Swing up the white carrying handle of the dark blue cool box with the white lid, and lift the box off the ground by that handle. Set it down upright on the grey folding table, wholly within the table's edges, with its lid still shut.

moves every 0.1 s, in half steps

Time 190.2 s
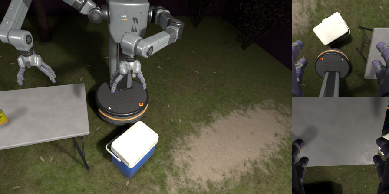C545 R360690455500600500596500527151t522413676i522587676m478587676r478413676e355581552 L495667435500600500404500472151t522588676i522412676m478412676r478588676e557617519

hold
Re493508504
Re483522509
Re476530511
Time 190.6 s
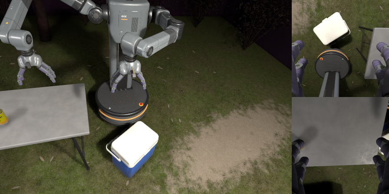C545 R360690455500600500596500528151t522413676i522587676m478587676r478413676e354583553 L495667435500600500404500472151t522588676i522412676m478412676r478588676e557617519

Re476532511
Re478534509
Re479536510 L501500501
Re479536510
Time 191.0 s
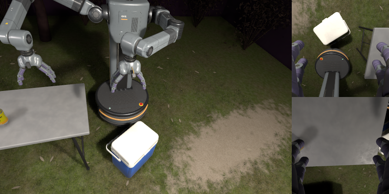C545 R360690455500600500596500528151t522413676i522587676m478587676r478413676e349591555 L495667435500600500404500473151t522588676i522412676m478412676r478588676e557617519

Re482534508
Re483534506
Re483534506
Re485534505
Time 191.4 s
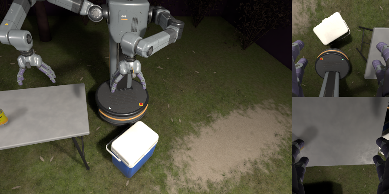C545 R360690455500600500596500527151t522413676i522587676m478587676r478413676e345598557 L495667435500600500404500473151t522588676i522412676m478412676r478588676e557617519

Re486534506
R501500501e487534505
Re490530502
Re490532502
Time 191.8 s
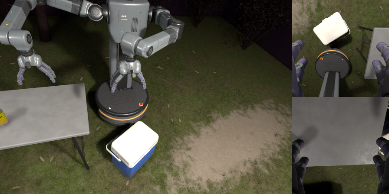C545 R360690455500600500596500527151t522413676i522587676m478587676r478413676e342605558 L495667435500600500404500473151t522588676i522412676m478412676r478588676e557617519

Re492530500
Re493526502
Re493526502
Re494524500
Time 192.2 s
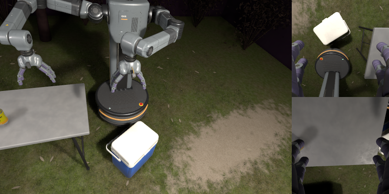C545 R360690455500600500596500527151t522413676i522587676m478587676r478413676e340611558 L495667435500600500404500473151t522588676i522412676m478412676r478588676e557617519

R503500500t500503500i500497500m500497500r500503500e494526500 L501500501
R516504501500500497500t500512500i500489500m500489500r500511500 L511500505
R534508499498500490500i500488500m500488500r500512500 L523500511
R557518501498502484500t500510500i500489500m500489500r500511500 L537500519
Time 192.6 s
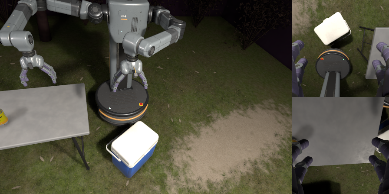C545 R365691455505600499596495527133t522424676i522576676m478576676r478424676e340615558 L498667436500600500404500473151t522588676i522412676m478412676r478588676e560617520

R575524499498502479500t500506500i500489500m500489500r500511500 L547500526
R588528498496502475500t500505500i500489500m500489500r500511500 L557498529
R598532496496502472500t500505500i500489500m500489500r500511500 L562500534
R600534496496502472500t500507500i500489500m500489500r500511500 L563500535
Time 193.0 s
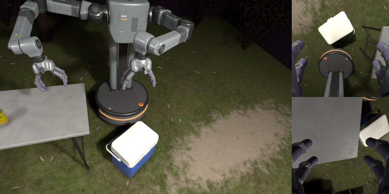C545 R385698454523597497594478526113t522431676i522563676m478563676r478437676e340617557 L510667443500600499404500473151t522588676i522412676m478412676r478588676e574618525

R600534496498502473500t500508500i500489500m500489500r500511500 L565500534
R602532497499502472500t500508500i500489500m500489500r500511500 L565498534
R602532497498502470500t500508500i500489500m500489500r500511500 L565500534
R602532494496504472500t500509500i500489500m500489500r500511500 L565500534
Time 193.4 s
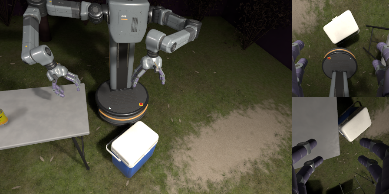C545 R408705453543590496588460525089t522441676i522550676m478550676r478450676e340621552 L524667450500600499404500473151t522588676i522412676m478412676r478588676e587619532

R602532497498504473500t500509500i500488500m500488500r500512500 L563500535
R603532498501504473500t500509500i500488500m500488500r500512500 L563500535
R602534500501504473500t500510500i500488500m500488500r500512500 L565500534
R602536500499504475500t500511500i500487500m500487500r500513500 L565500534
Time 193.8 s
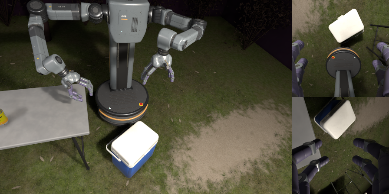C545 R431712452559580495579443522063t522454676i522536676m478536676r478464676e341628546 L538667458500600499404500473151t522588676i522412676m478412676r478588676e599620541

R602536503499506475500t500512500i500488500m500488500r500512500 L565500534
R602538506501508476500t500512500i500494500m500494500r500506500 L565500534
R601540507502508477500t500513500i500496500m500496500r500504500 L565498534
R598544510502508477500t500502499i500496499m500496499r500504499 L565498534
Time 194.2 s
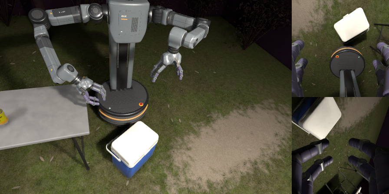C545 R454720453572569493569430517038t522469676i522527676m478527676r478473676e344638538 L552667465500600499404500473151t522588676i522412676m478412676r478588676e608621552

R595548513504508479500t500508498i500486496m500486496r500515496 L563500535
R594554517504510482500t500502499i500498499m500498499r500502499 L563500535
R591560520505514483500t500510498i500490497m500490497r500509497e526550470 L565498534
R586566523507516487500t500502501i500507502m500507502r500493502e526552475 L565500534
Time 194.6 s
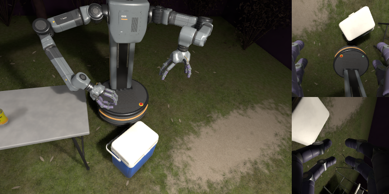C545 R474732457580559489560420509024t522475674i522518674m478518674r478482674e349650532 L567667473500600500404500473151t522588676i522412676m478412676r478588676e615623563

R579570525507516490500e529560481 L563500535
R570576531507518493500 L563500535
R560580532508520497500 L565500534
R549582535510520501500 L565500534
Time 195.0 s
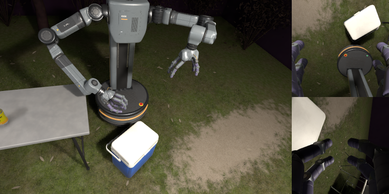C545 R489749463581556483556418496032t522474676i522525676m478525676r478475676e356662528 L581667480500600500404500473151t522588676i522412676m478412676r478588676e620624574

R542584537510520504500 L562500534e516498550
R535584539512520508500 L558500532
R528582540513520512500 L553498528
R519572535512518514500 L539500520
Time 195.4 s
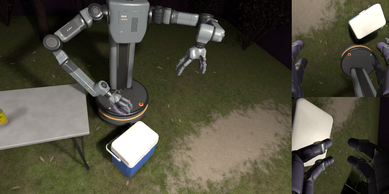C545 R497766471574563477559422480032t522474676i522526676m478526676r478475676e363668522 L593667487500600500404500473151t522588676i522412676m478412676r478588676e623624585

R512560531512516514500e541478442 L524500512
R506556528512514514500 L517500508
R508564538513514518500
R511568544515516522500 L503500503
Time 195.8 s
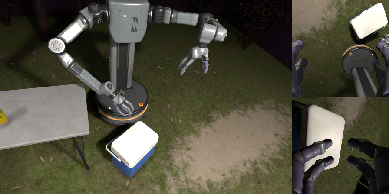C545 R499780479564573475564432466032t522474676i522526676m478526676r478475676e372666511 L596667488500600500404500473151t522588676i522412676m478412676r478588676e624625588

R511568549518518528500e577488436
R509566552518516531500e576498448
R506560555518514531500e573510464
R509552555516514532500e567520475
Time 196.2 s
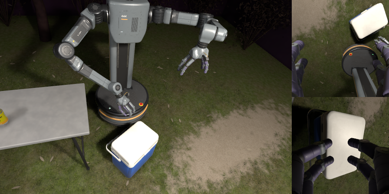C545 R499795489544587479572452450032t522474676i522526676m478526676r478475676e388666500 L596667488500600500404500473151t522588676i522412676m478412676r478588676e624625588

R507548556518514533500e565528484
R507544556518512533500e561536494
R509538552515512531500e554538501
R506532547512510528500e548540507
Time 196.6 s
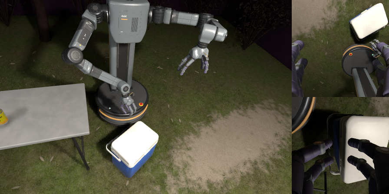C545 R500804501521597488575476439032t522474676i522526676m478526676r478475676e400673499 L596667488500600500404500473151t522588676i522412676m478412676r478588676e624625588

R502524535509508522500e541530506
R502516527506506517500
R502508513503504508500
R502502504
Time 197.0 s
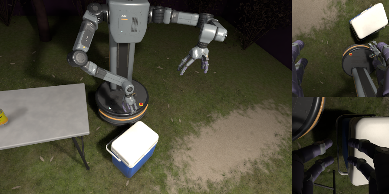C545 R500807506511599491575486435032t522474676i522526676m478526676r478475676e407677500 L596667488500600500404500473151t522588676i522412676m478412676r478588676e624625588

hold
R500498500500500500500
R500500500
R500508500e501508499 L500508500e500508500
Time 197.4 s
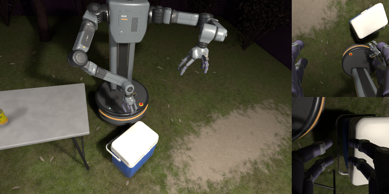C545 R500808506511599491575486435032t522474676i522526676m478526676r478475676e407677500 L596667488500600500404500473151t522588676i522412676m478412676r478588676e624625588

R500522500e501522499 L500522500e500522500
R500538500e500538500 L500538500e500536500
R500550500e501546501 L500548500e500544500
R500552500e503550503 L500552500e501548501
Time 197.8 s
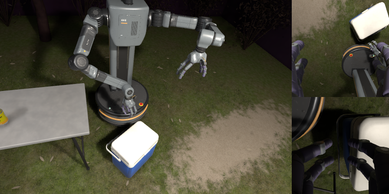C545 R500817506511599491575486435032t522474676i522526676m478526676r478475676e408685500 L596677488500600500404500473151t522588676i522412676m478412676r478588676e624632588

R500548500e501546501 L500548500e500546500
R500542500e500544500 L500544500e500542500
R500538500e499542499 L500540500e500542500
R500532500e497538497 L500530500e499542499
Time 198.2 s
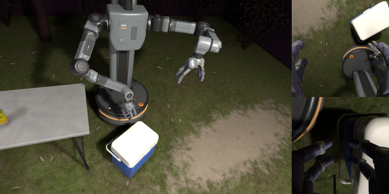C545 R500826506511599491575486435032t522474676i522526676m478526676r478475676e408695500 L596686488500600500404500473151t522588676i522412676m478412676r478588676e624641588

R500518500e497522497 L499516501e500526497
hold
hold
hold
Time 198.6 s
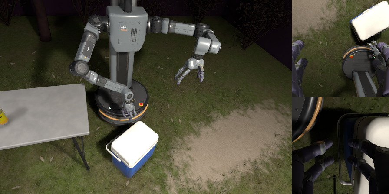C545 R500827506511599491575486435032t522474676i522526676m478526676r478475676e407697499 L596687488500600500404500473151t522588676i522412676m478412676r478588676e624645588

hold
R500500500
Re511490491 L500500500
Re525474479
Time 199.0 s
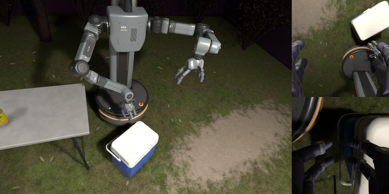C545 R500827506511599491575486435032t522474676i522526676m478526676r478475676e408696499 L596687488500600500404500473151t522588676i522412676m478412676r478588676e624645588

Re533466474
Re536464474
Re540464475
Re543462478
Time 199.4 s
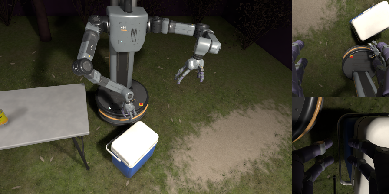C545 R500827506511599491575486435032t522474676i522526676m478526676r478475676e416689493 L596687488500600500404500473151t522588676i522412676m478412676r478588676e624645588

Re545460479
Re536470485
hold
hold
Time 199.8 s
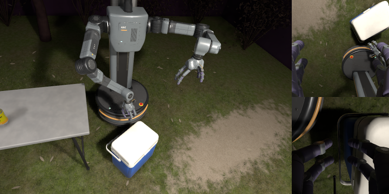C545 R500827506511599491575486435032t522474676i522526676m478526676r478475676e422683490 L596687488500600500404500473151t522588676i522412676m478412676r478588676e624645588

hold
hold
hold
R501520501497500497500e485528513
R503544500494500492500e471558528
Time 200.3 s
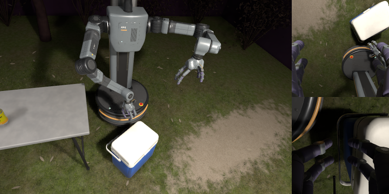C545 R500829506511599490575485435032t522474676i522526676m478526676r478475676e421685491 L596687488500600500404500473151t522588676i522412676m478412676r478588676e624645588

R500568500488500486500
R501582499485500483500
R500588503484500482500
R500588503484500479500
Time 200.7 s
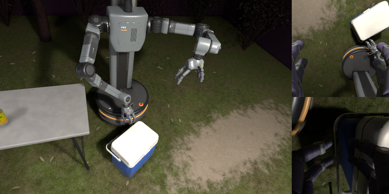C545 R501845506521596481573471437032t522474676i522526676m478526676r478475676e417702501 L596687488500600500404500473151t522588676i522412676m478412676r478588676e624645588

R499584504485500481500
R499578501485500483500e480580583
R503570497488500486500e487574587
R505564494493500490500t500504500i500496500m500496500r500504500e502560576
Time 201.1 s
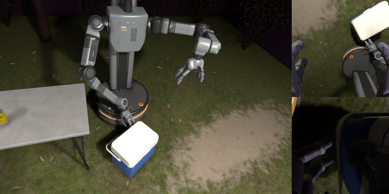C545 R502862505532591472568458441032t522474676i522526676m478526676r478475676e414719518 L596687488500600500404500473151t522588676i522412676m478412676r478588676e624645588

R508550491t500505500i500495500m500495500r500505500
R511536491t500505500i500495500m500495500r500505500
R511518491t500505500i500495500m500495500r500505500
R508506491t500505500i500495500m500495500r500505500
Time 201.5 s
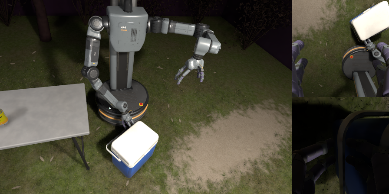C545 R505870503534589471568455442021t522480676i522520676m478520676r478480676e418725526 L596687488500600500404500473151t522588676i522412676m478412676r478588676e624645588

R507500493t500503499i500495498m500495498r500505498
R505496494499500499500t500510496i500485494m500485494r500515494
R501476499497500497500t500503499i500496499m500496499r500504499
R495454506494500495500t500504499i500495499m500495499r500505499
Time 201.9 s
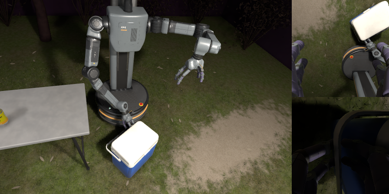C545 R505868502535589470567454442003t522487674i522509673m478509673r478490673e417725525 L596687488500600500404500473151t522588676i522412676m478412676r478588676e624645588

R495436506491500489500t500499501i500503501m500503501r500498501e443478479
R497426503488500486500t500495501i500507501m500507501r500493501e440476482
R504418496487500485500t500491501i500511502m500511502r500489502e442476486
R511414491487500485500t500492501i500510502m500510502r500489502e447476489
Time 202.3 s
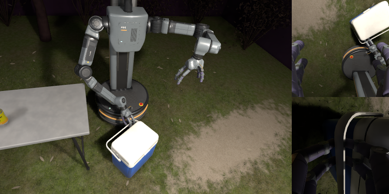C545 R505852502542583463563444446015t522482675i522516674m478516674r478484675e405720521 L596687488500600500404500472151t522588676i522412676m478412676r478588676e624645588

R515418487488500486500r500492502e459476488
R517426485493500490500r500495501e470476485
R519442482501500501500r500498500e489472473
R522454480509500511500r500501499e510468460
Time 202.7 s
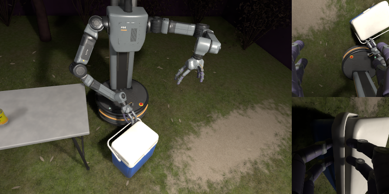C545 R509837499546579460560439448026t522477676i522522675m478522675r478476677e398714517 L596687488500600500404500473151t522588676i522412676m478412676r478588676e624645588

R526460475515500517500t500501500e527462448
R525464471518500519500r500502500e537456444
R524466463516500521500e545452444
R520468456516500521500e551448443
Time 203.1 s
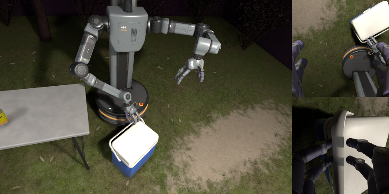C545 R514829493536588469567453442025t522477676i522522676m478522676r478477676e405705506 L596687488500600500404500473151t522588676i522412676m478412676r478588676e624645588

R517466447518500519500t500501500
R515464440516500518500
R511468433515500519500
R509470429515500519500t500501499
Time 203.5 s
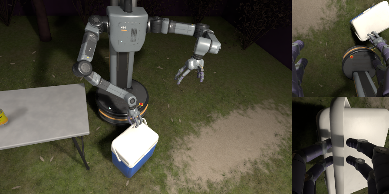C545 R517822481524595480572469438025t522478676i522522676m478522676r478478676e415694496 L596687488500600500404500473151t522588676i522412676m478412676r478588676e624645588

R511474425515500519500e559450470
R511478425515500519500t500501499e564458478
R511482425515500517500t500501500e565470487
R511484428515502517500
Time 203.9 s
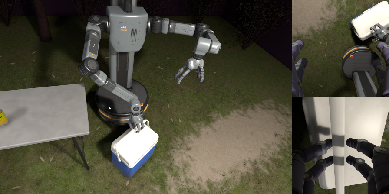C545 R518817465511599491575485436024t522478675i522522676m478522676r478478676e428685491 L596687488500600500404500473151t522588676i522412676m478412676r478588676e624645588

R511490433515502519500
R514494439516500521500t500499500
R507504457515500517500t500504500i500496500m500496500r500506499
R498516482507500510500r500506499
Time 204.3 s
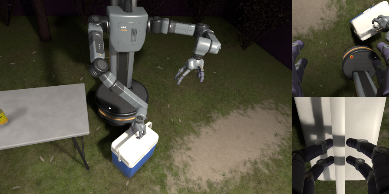C545 R520816453498600503576503435023t522479676i522522676m478522676r478479676e444688494 L596687488500600500404500473151t522588676i522412676m478412676r478588676e624645588

R491524495500500506500t500504500i500496500m500496500r500505500
R494524500495500506500t500504500i500496500m500496500r500504500
R499518501493500507500t500504500i500496500m500496500r500504500
R501508501t500504500i500496500m500496500r500505500
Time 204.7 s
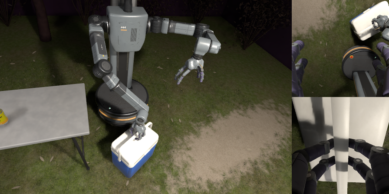C545 R519821453493600501576506435012t522485676i522516676m478516676r478485676e448691497 L596687488500600500404500473151t522588676i522412676m478412676r478588676e624645588

Rt500504500i500496500m500496500r500504500 L500500500
Rt500504500i500496500m500496500r500504500
Rt500504500i500496500m500496500r500505500
R500500500t500504500i500496500m500496500
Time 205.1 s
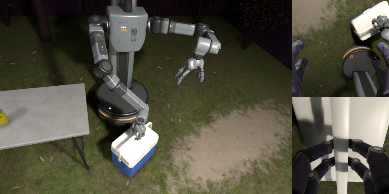C545 R519821453493600500575506435003t522490676i522512676m478512676r478490676e449691497 L596687488500600500404500473151t522588676i522412676m478412676r478588676e624645588

Rt500504500i500496500m500496500r500504500
Rt500503500i500496500m500496500r500503500 L500498500
R500494500t500502499i500497499m500497499r500503499e501488499 L500492500e500492500
R500484500t500509496i500486494m500486494r500514494e501480499 L500484500e500484500
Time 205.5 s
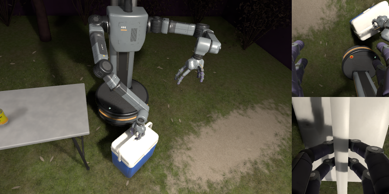C545 R519821453493600500575506435000t522493676i522509676m478509676r478492676e449690497 L596687488500600500404500473151t522588676i522412676m478412676r478588676e624644588

R501474499t500505498i500493497m500493497r500507497e500474500 L499476501e500476500
R500470500t500503499i500495498m500495498r500505498e501470501 L499470501e500470500
R500462500t500507497i500491496m500490496r500510496e500462500 L500462500e500464500
R503444497t500516492i500478489m500477488r500522488e494450495 L499454501e500460500
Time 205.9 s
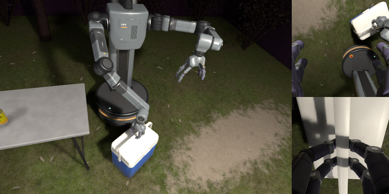C545 R518818453492600502575507435000t522493676i522509676m478511677r478495676e450685498 L596680488500600500404500473151t522588676i522412676m478412676r478588676e624638588

R505424494t500524486i500466480m500464478r500532480e487438488 L497446506e499456499
R505400494e475424477 L496446507e500454500
R504408496e477428478 L497450506e500454500
R503430497497500497500e487442488 L499460504e500460500
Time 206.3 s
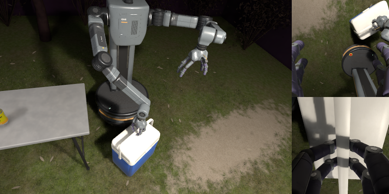C545 R519803453492600501575506435000t522494675i522508676m478510677r478497675e448673496 L596669488500600500404500473151t522588676i522412676m478412676r478588676e624628587

R500444500e490448493 L500458503e500460500
R501440499e493446493 L499456504e500456500
R503430500e491442492 L497450506e500454500
R501430501e490442490 L497450506e500454500
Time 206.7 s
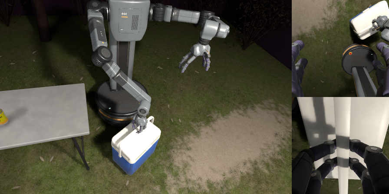C545 R519795453492600501575506435000t522494675i522508676m478510677r478497675e448664496 L596660488500600500404500473151t522588676i522412676m478412676r478588676e624619587

R501434499e491444492 L499452504e500454500
R501436499e491444492 L499454504e500454500
R501436501e491444492 L499452504e500456500
R501432501e490442490 L497450506e500456500
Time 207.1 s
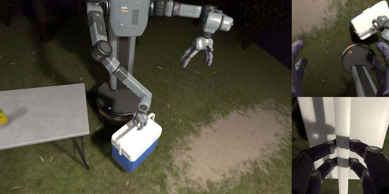C545 R519785453493600501575506435000t522494675i522508676m478510677r478497675e448654496 L596650487500600500404500473151t522588676i522412676m478412676r478588676e624609587

R501432501e490442490 L496452507e500454500
R500432500e490444490 L497452506e500454500
R500434500e490444490 L500452506e500454500
R500436500e491444492 L500452506e500454500
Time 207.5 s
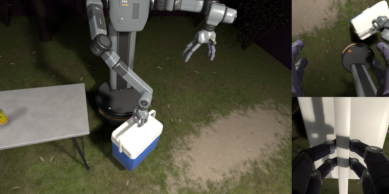C545 R519774453493600501575506435000t522494675i522508676m478510677r478497675e448644496 L596640487500600500404500473151t522588676i522412676m478412676r478588676e624599587

R501436501e491444492 L497452506e500454500
R501436501e491444492 L497452506e500454500
R501436501e493444493 L497454506e500456500
R501434501e491444492 L497454506e500456500
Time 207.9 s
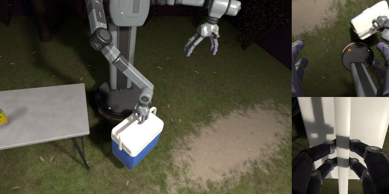C545 R519765453492600501575506435000t522494675i522508676m478510677r478497675e448634496 L596630487500600500404500473151t522588676i522412676m478412676r478588676e624589587

R501434501e490444490 L497452506e500454500
R500434500e490444490 L497452506e500454500
R500434500e490444490 L497452506e500456500
R500432500497500497500e490442490 L497450506e500456500
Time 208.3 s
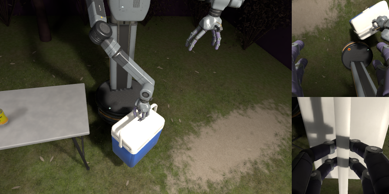C545 R519755453493600501575506435000t522494675i522508676m478510677r478497675e448624496 L596621487500600500404500472151t522588676i522412676m478412676r478588676e624579587

R501434501e491442492 L499452507e500454500
R501436501e494446492 L499454507e501454501
R501442501e496450496 L497458506e500456503
R501448501e498454496 L497466506e501460501
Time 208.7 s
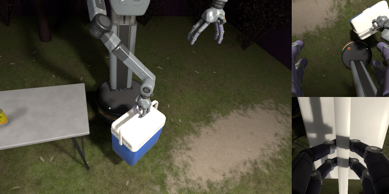C545 R519746452493600500575506435000t522494675i522508676m478510677r478497675e448615497 L596611487500600500404500473151t522588676i522412676m478412676r478588676e624569587

R501456501e496464493 L499474507e499472501
R501464501e491474489 L499480507e499484501
R501472501e490482488
Re491486489
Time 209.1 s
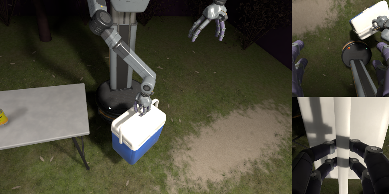C545 R519742452493600501575506435000t522494675i522508676m478510677r478497674e449611497 L596608488500600500404500473151t522588676i522412676m478412676r478588676e624565588

hold
hold
R499468501 L497494506
R496460502499498499500
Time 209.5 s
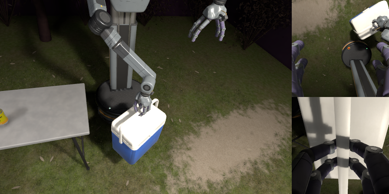C545 R519741452493600500576506435000t522494675i522508676m478510677r478497675e448610497 L596608487500600500404500473151t522588676i522412676m478412676r478588676e624565588

R494450500499496499500
R493442502
R492432500499496499500
R490424499499494499500
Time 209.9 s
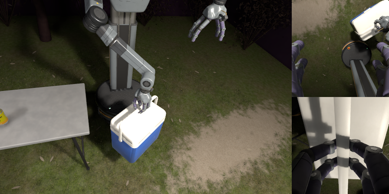C545 R517733453493600500578506437000t522494675i522508676m478510677r478497675e443605493 L596608487500600500404500473151t522588676i522412676m478412676r478588676e624565588

R489412500499494499500e458442469
R487402502499494499500e455434469
R484392502499492499500e450432472
R482386502499492499500e446430476
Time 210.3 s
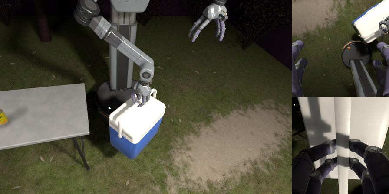C545 R514716453493600500581506442000t522494675i522508676m478510677r478497675e434594487 L596608487500600500404500473151t522588676i522412676m478412676r478588676e624565588

R480374501499490499500
R477388501501490501500
R477386501501490501500e453436491
R476378502500490500500e447430494
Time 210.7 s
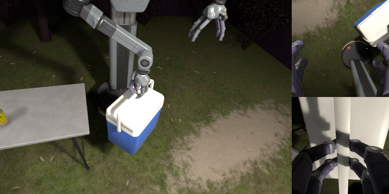C545 R508696453492600500585507448000t522494675i522508676m478510677r478497674e423582485 L596608487500600500404500473151t522588676i522412676m478412676r478588676e624565588

R479362499499490499500e448424497
R479340502500490500500
R476366502499490501500
R475380501499488499500
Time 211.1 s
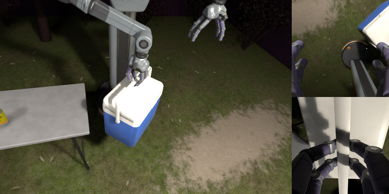C545 R503671453491600499589507455000t522494675i522508676m478510677r478497675e413568485 L596608488500600500404500473151t522588676i522412676m478412676r478588676e624564588

R466394504500488500500e449450513
R463384498500488500500e450446516
R453372503500488500500e444458519
R448380503499488499500e437462523
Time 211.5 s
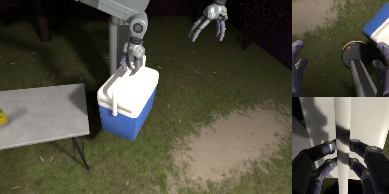C545 R494650453491600499593507464000t522494675i522508676m478510677r478497674e401560488 L596608487500600500404500473151t522588676i522412676m478412676r478588676e624565587

R436402503499488499500e436464527
R428426506500486500500e437478529
R421436502499486501500e433486533
R417444501499486501500e428490539
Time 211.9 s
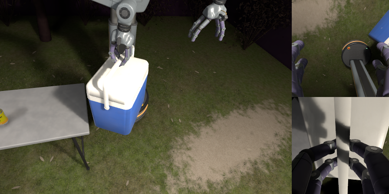C545 R478639453491600497596508474000t522494675i522508676m478510677r478497674e386556494 L596608487500600500404500473151t522588676i522412676m478412676r478588676e624565588

R408456504500484500500e423494546
R401462506499484499500e419504553
R394470507499484499500e418512560
R390476506500482500500e423516564
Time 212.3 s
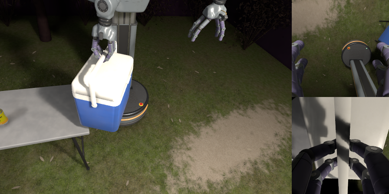C545 R456636453492600496599508486000t522494675i522508676m478510676r478497674e369558506 L596608487500600500404500473151t522588676i522412676m478412676r478588676e624565588

R390480506499482501500e426520570
R390480506499484501500e429524576
R391482505500484500500e434530578
R393484506500484500500e441532579
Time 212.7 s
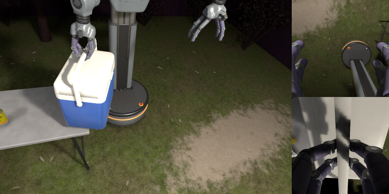C545 R431637453492600496600508499000t522494675i522508676m478510677r478497674e353564522 L596608487500600500404500473151t522588676i522412676m478412676r478588676e624565588

R391486507500484500500e450530579
R390484506499484501500
R393488506499484501500
R394490507500484500500
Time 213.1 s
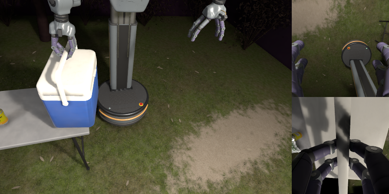C545 R406639454492600494599509512000t522494675i522508676m478510676r478497674e343571539 L595607487500600500404500473151t522588676i522412676m478412676r478588676e624565588

R401490506500484500500e478528570
R410488505499486499500e485530560
R421488505499488499500
R431488506500490500500
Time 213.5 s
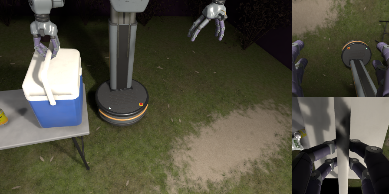C545 R386642454493600494597508522000t522494675i522508676m478510677r478497674e339577553 L595607487500600500404500473151t522588676i522412676m478412676r478588676e624565588

R441488505499492501500
R449488504497492500500
R459486505499494499500
R468484505500496500500
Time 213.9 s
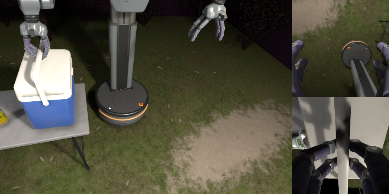C545 R374645454493600493596509527000t522494675i522508676m478510677r478497674e338579559 L595607487500600500404500473151t522588676i522412676m478412676r478588676e624565588

R476480505500496500500
R485478505
R496476504499498499500
hold
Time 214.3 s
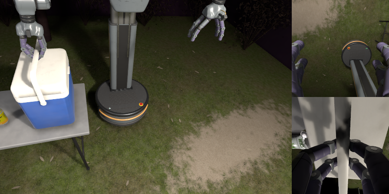C545 R371645454493599493595509529000t522494675i522508676m478510677r478497674e338579561 L595607487500600500404500473151t522588676i522412676m478412676r478588676e624565588

R504476504
hold
hold
hold
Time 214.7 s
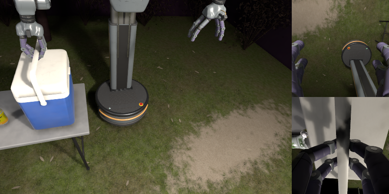C545 R371645454493599493595509529000t522494675i522508676m478510676r478497674e338579561 L595607487500600500404500473151t522588676i522412676m478412676r478588676e624565588

R504474507
R507470510500500497500
R507470510
R507472507
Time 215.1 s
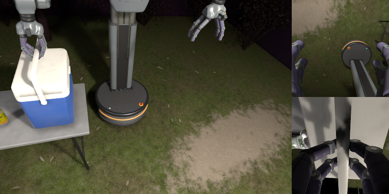C545 R371644455493600493595508529000t522495675i522508676m478510676r478497674e338579562 L595607487500600500404500473151t522588676i522412676m478412676r478588676e624565588

hold
hold
hold
R503488506
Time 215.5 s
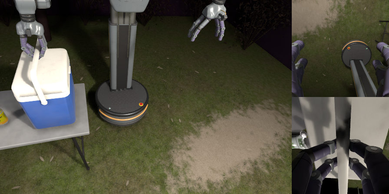C545 R371644454493600493595508529000t522494675i522508676m478510676r478497674e338579562 L595607487500600500404500473151t522588676i522412676m478412676r478588676e624565588

R503500506e500506503
R504508507e501506499
R504506504e501502496
R504504504e500498500
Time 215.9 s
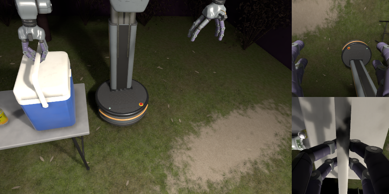C545 R371651454493600493595508529000t522495675i522508676m478510677r478497674e338579561 L595607487500600500404500473151t522588676i522412676m478412676r478588676e624565588

R503500506
R504498507
R504498507
R504506507
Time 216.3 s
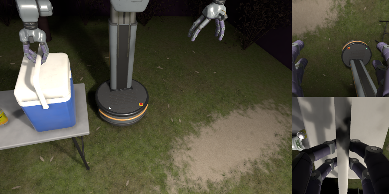C545 R372653454493599492595509529000t522495675i522508675m478510676r478497674e338579561 L596607488500600500404500473151t522588676i522412676m478412676r478588676e624565588

R502512507
R500512506
hold
hold
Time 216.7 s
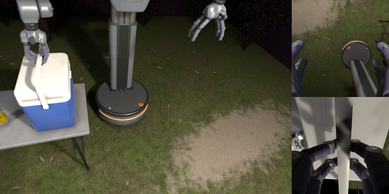C545 R372655455494600493595508529000t522495675i522508675m478509676r478497674e338579561 L596608488500600500404500473151t522588676i522412676m478412676r478588676e624565588

R499518501501500501500
hold
R501506501
Rt500521488i500468481m500466480r500529482
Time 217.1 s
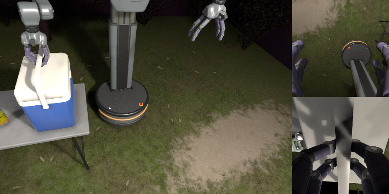C545 R372657455493600493595509529000t522495675i522508675m478509676r478497674e338578560 L596607488500600500404500473151t522588676i522412676m478412676r478588676e624565588

Rt500509494i500482489m500479488r500515490
Rt500485499i500509498m500507497r500487499
Rt500474501i500528501m500527500r500468502
Ri500530502m500530501r500467502
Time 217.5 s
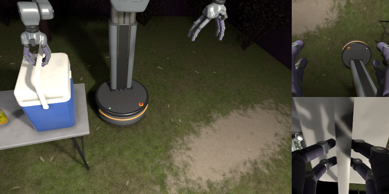C545 R372657455493600493595509529026t522476675i522522675m478522675r478479675e338578560 L596607488500600500404500473151t522588676i522412676m478412676r478588676e624565588

Rt500480501i500524502m500523502r500475502
Rr500489500
Rt500494500i500504500r500497500
R500498500i500501500
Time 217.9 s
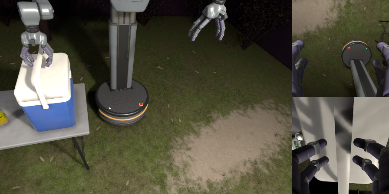C545 R372657455493600493595509529056t522462676i522538676m478538676r478462676e338578560 L596607488500600500404500472151t522588676i522412676m478412676r478588676e624565588

R501494501
R506488503t500501500i500499500m500499500r500501500
R509480503
R510472504
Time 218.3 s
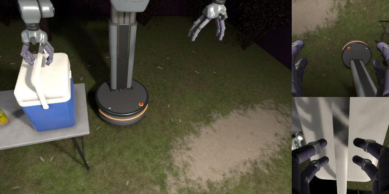C545 R373654455493600493595509529055t522463676i522537676m478537676r478463676e338578561 L596607488500600500404500473151t522588676i522412676m478412676r478588676e624565588

R507460504e500510506
R503448506
R504432504
R506420505
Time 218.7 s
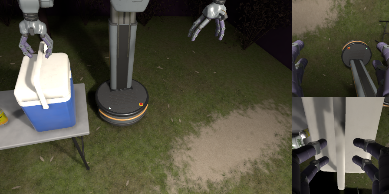C545 R374641456493600493595509529055t522463676i522537676m478537676r478463676e338580562 L596607488500600500404500473151t522588676i522412676m478412676r478588676e624565588

R507412507
R506412508500500500500
R506428505e503504489
R503448503
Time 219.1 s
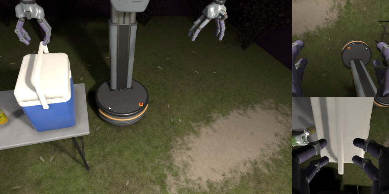C545 R375624458493599492595509529055t522463676i522537676m478537676r478463676e338580562 L596607488500600500404500473151t522588676i522412676m478412676r478588676e624565588

R501474501
hold
hold
R500500500
hold
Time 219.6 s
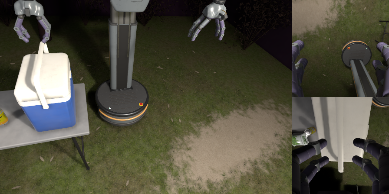C545 R375622458493599493595509529055t522463676i522537676m478537676r478463676e338580561 L596607488500600500404500473151t522588676i522412676m478412676r478588676e624565588

R499500499
R497504497
R497506497
hold
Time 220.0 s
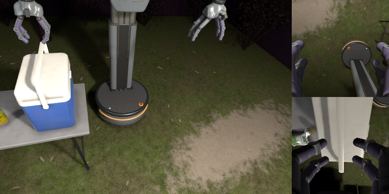C545 R375623458493600493595509529055t522463676i522537676m478537676r478463676e338580560 L596607488500600500404500473151t522588676i522412676m478412676r478588676e624565588

hold
R500498500
hold
hold
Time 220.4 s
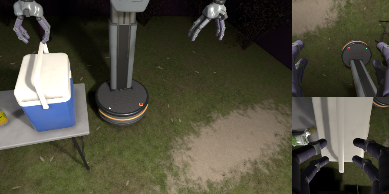C545 R375623457493599493595509529055t522463676i522537676m478537676r478463676e338580560 L596607488500600500404500473151t522588676i522412676m478412676r478588676e624565588

hold
hold
hold
hold
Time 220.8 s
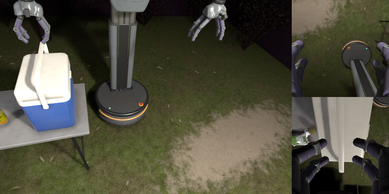C545 R375623457493599493595509529055t522463676i522537676m478537676r478463676e338580560 L596607488500600500404500473151t522588676i522412676m478412676r478588676e624565588

done
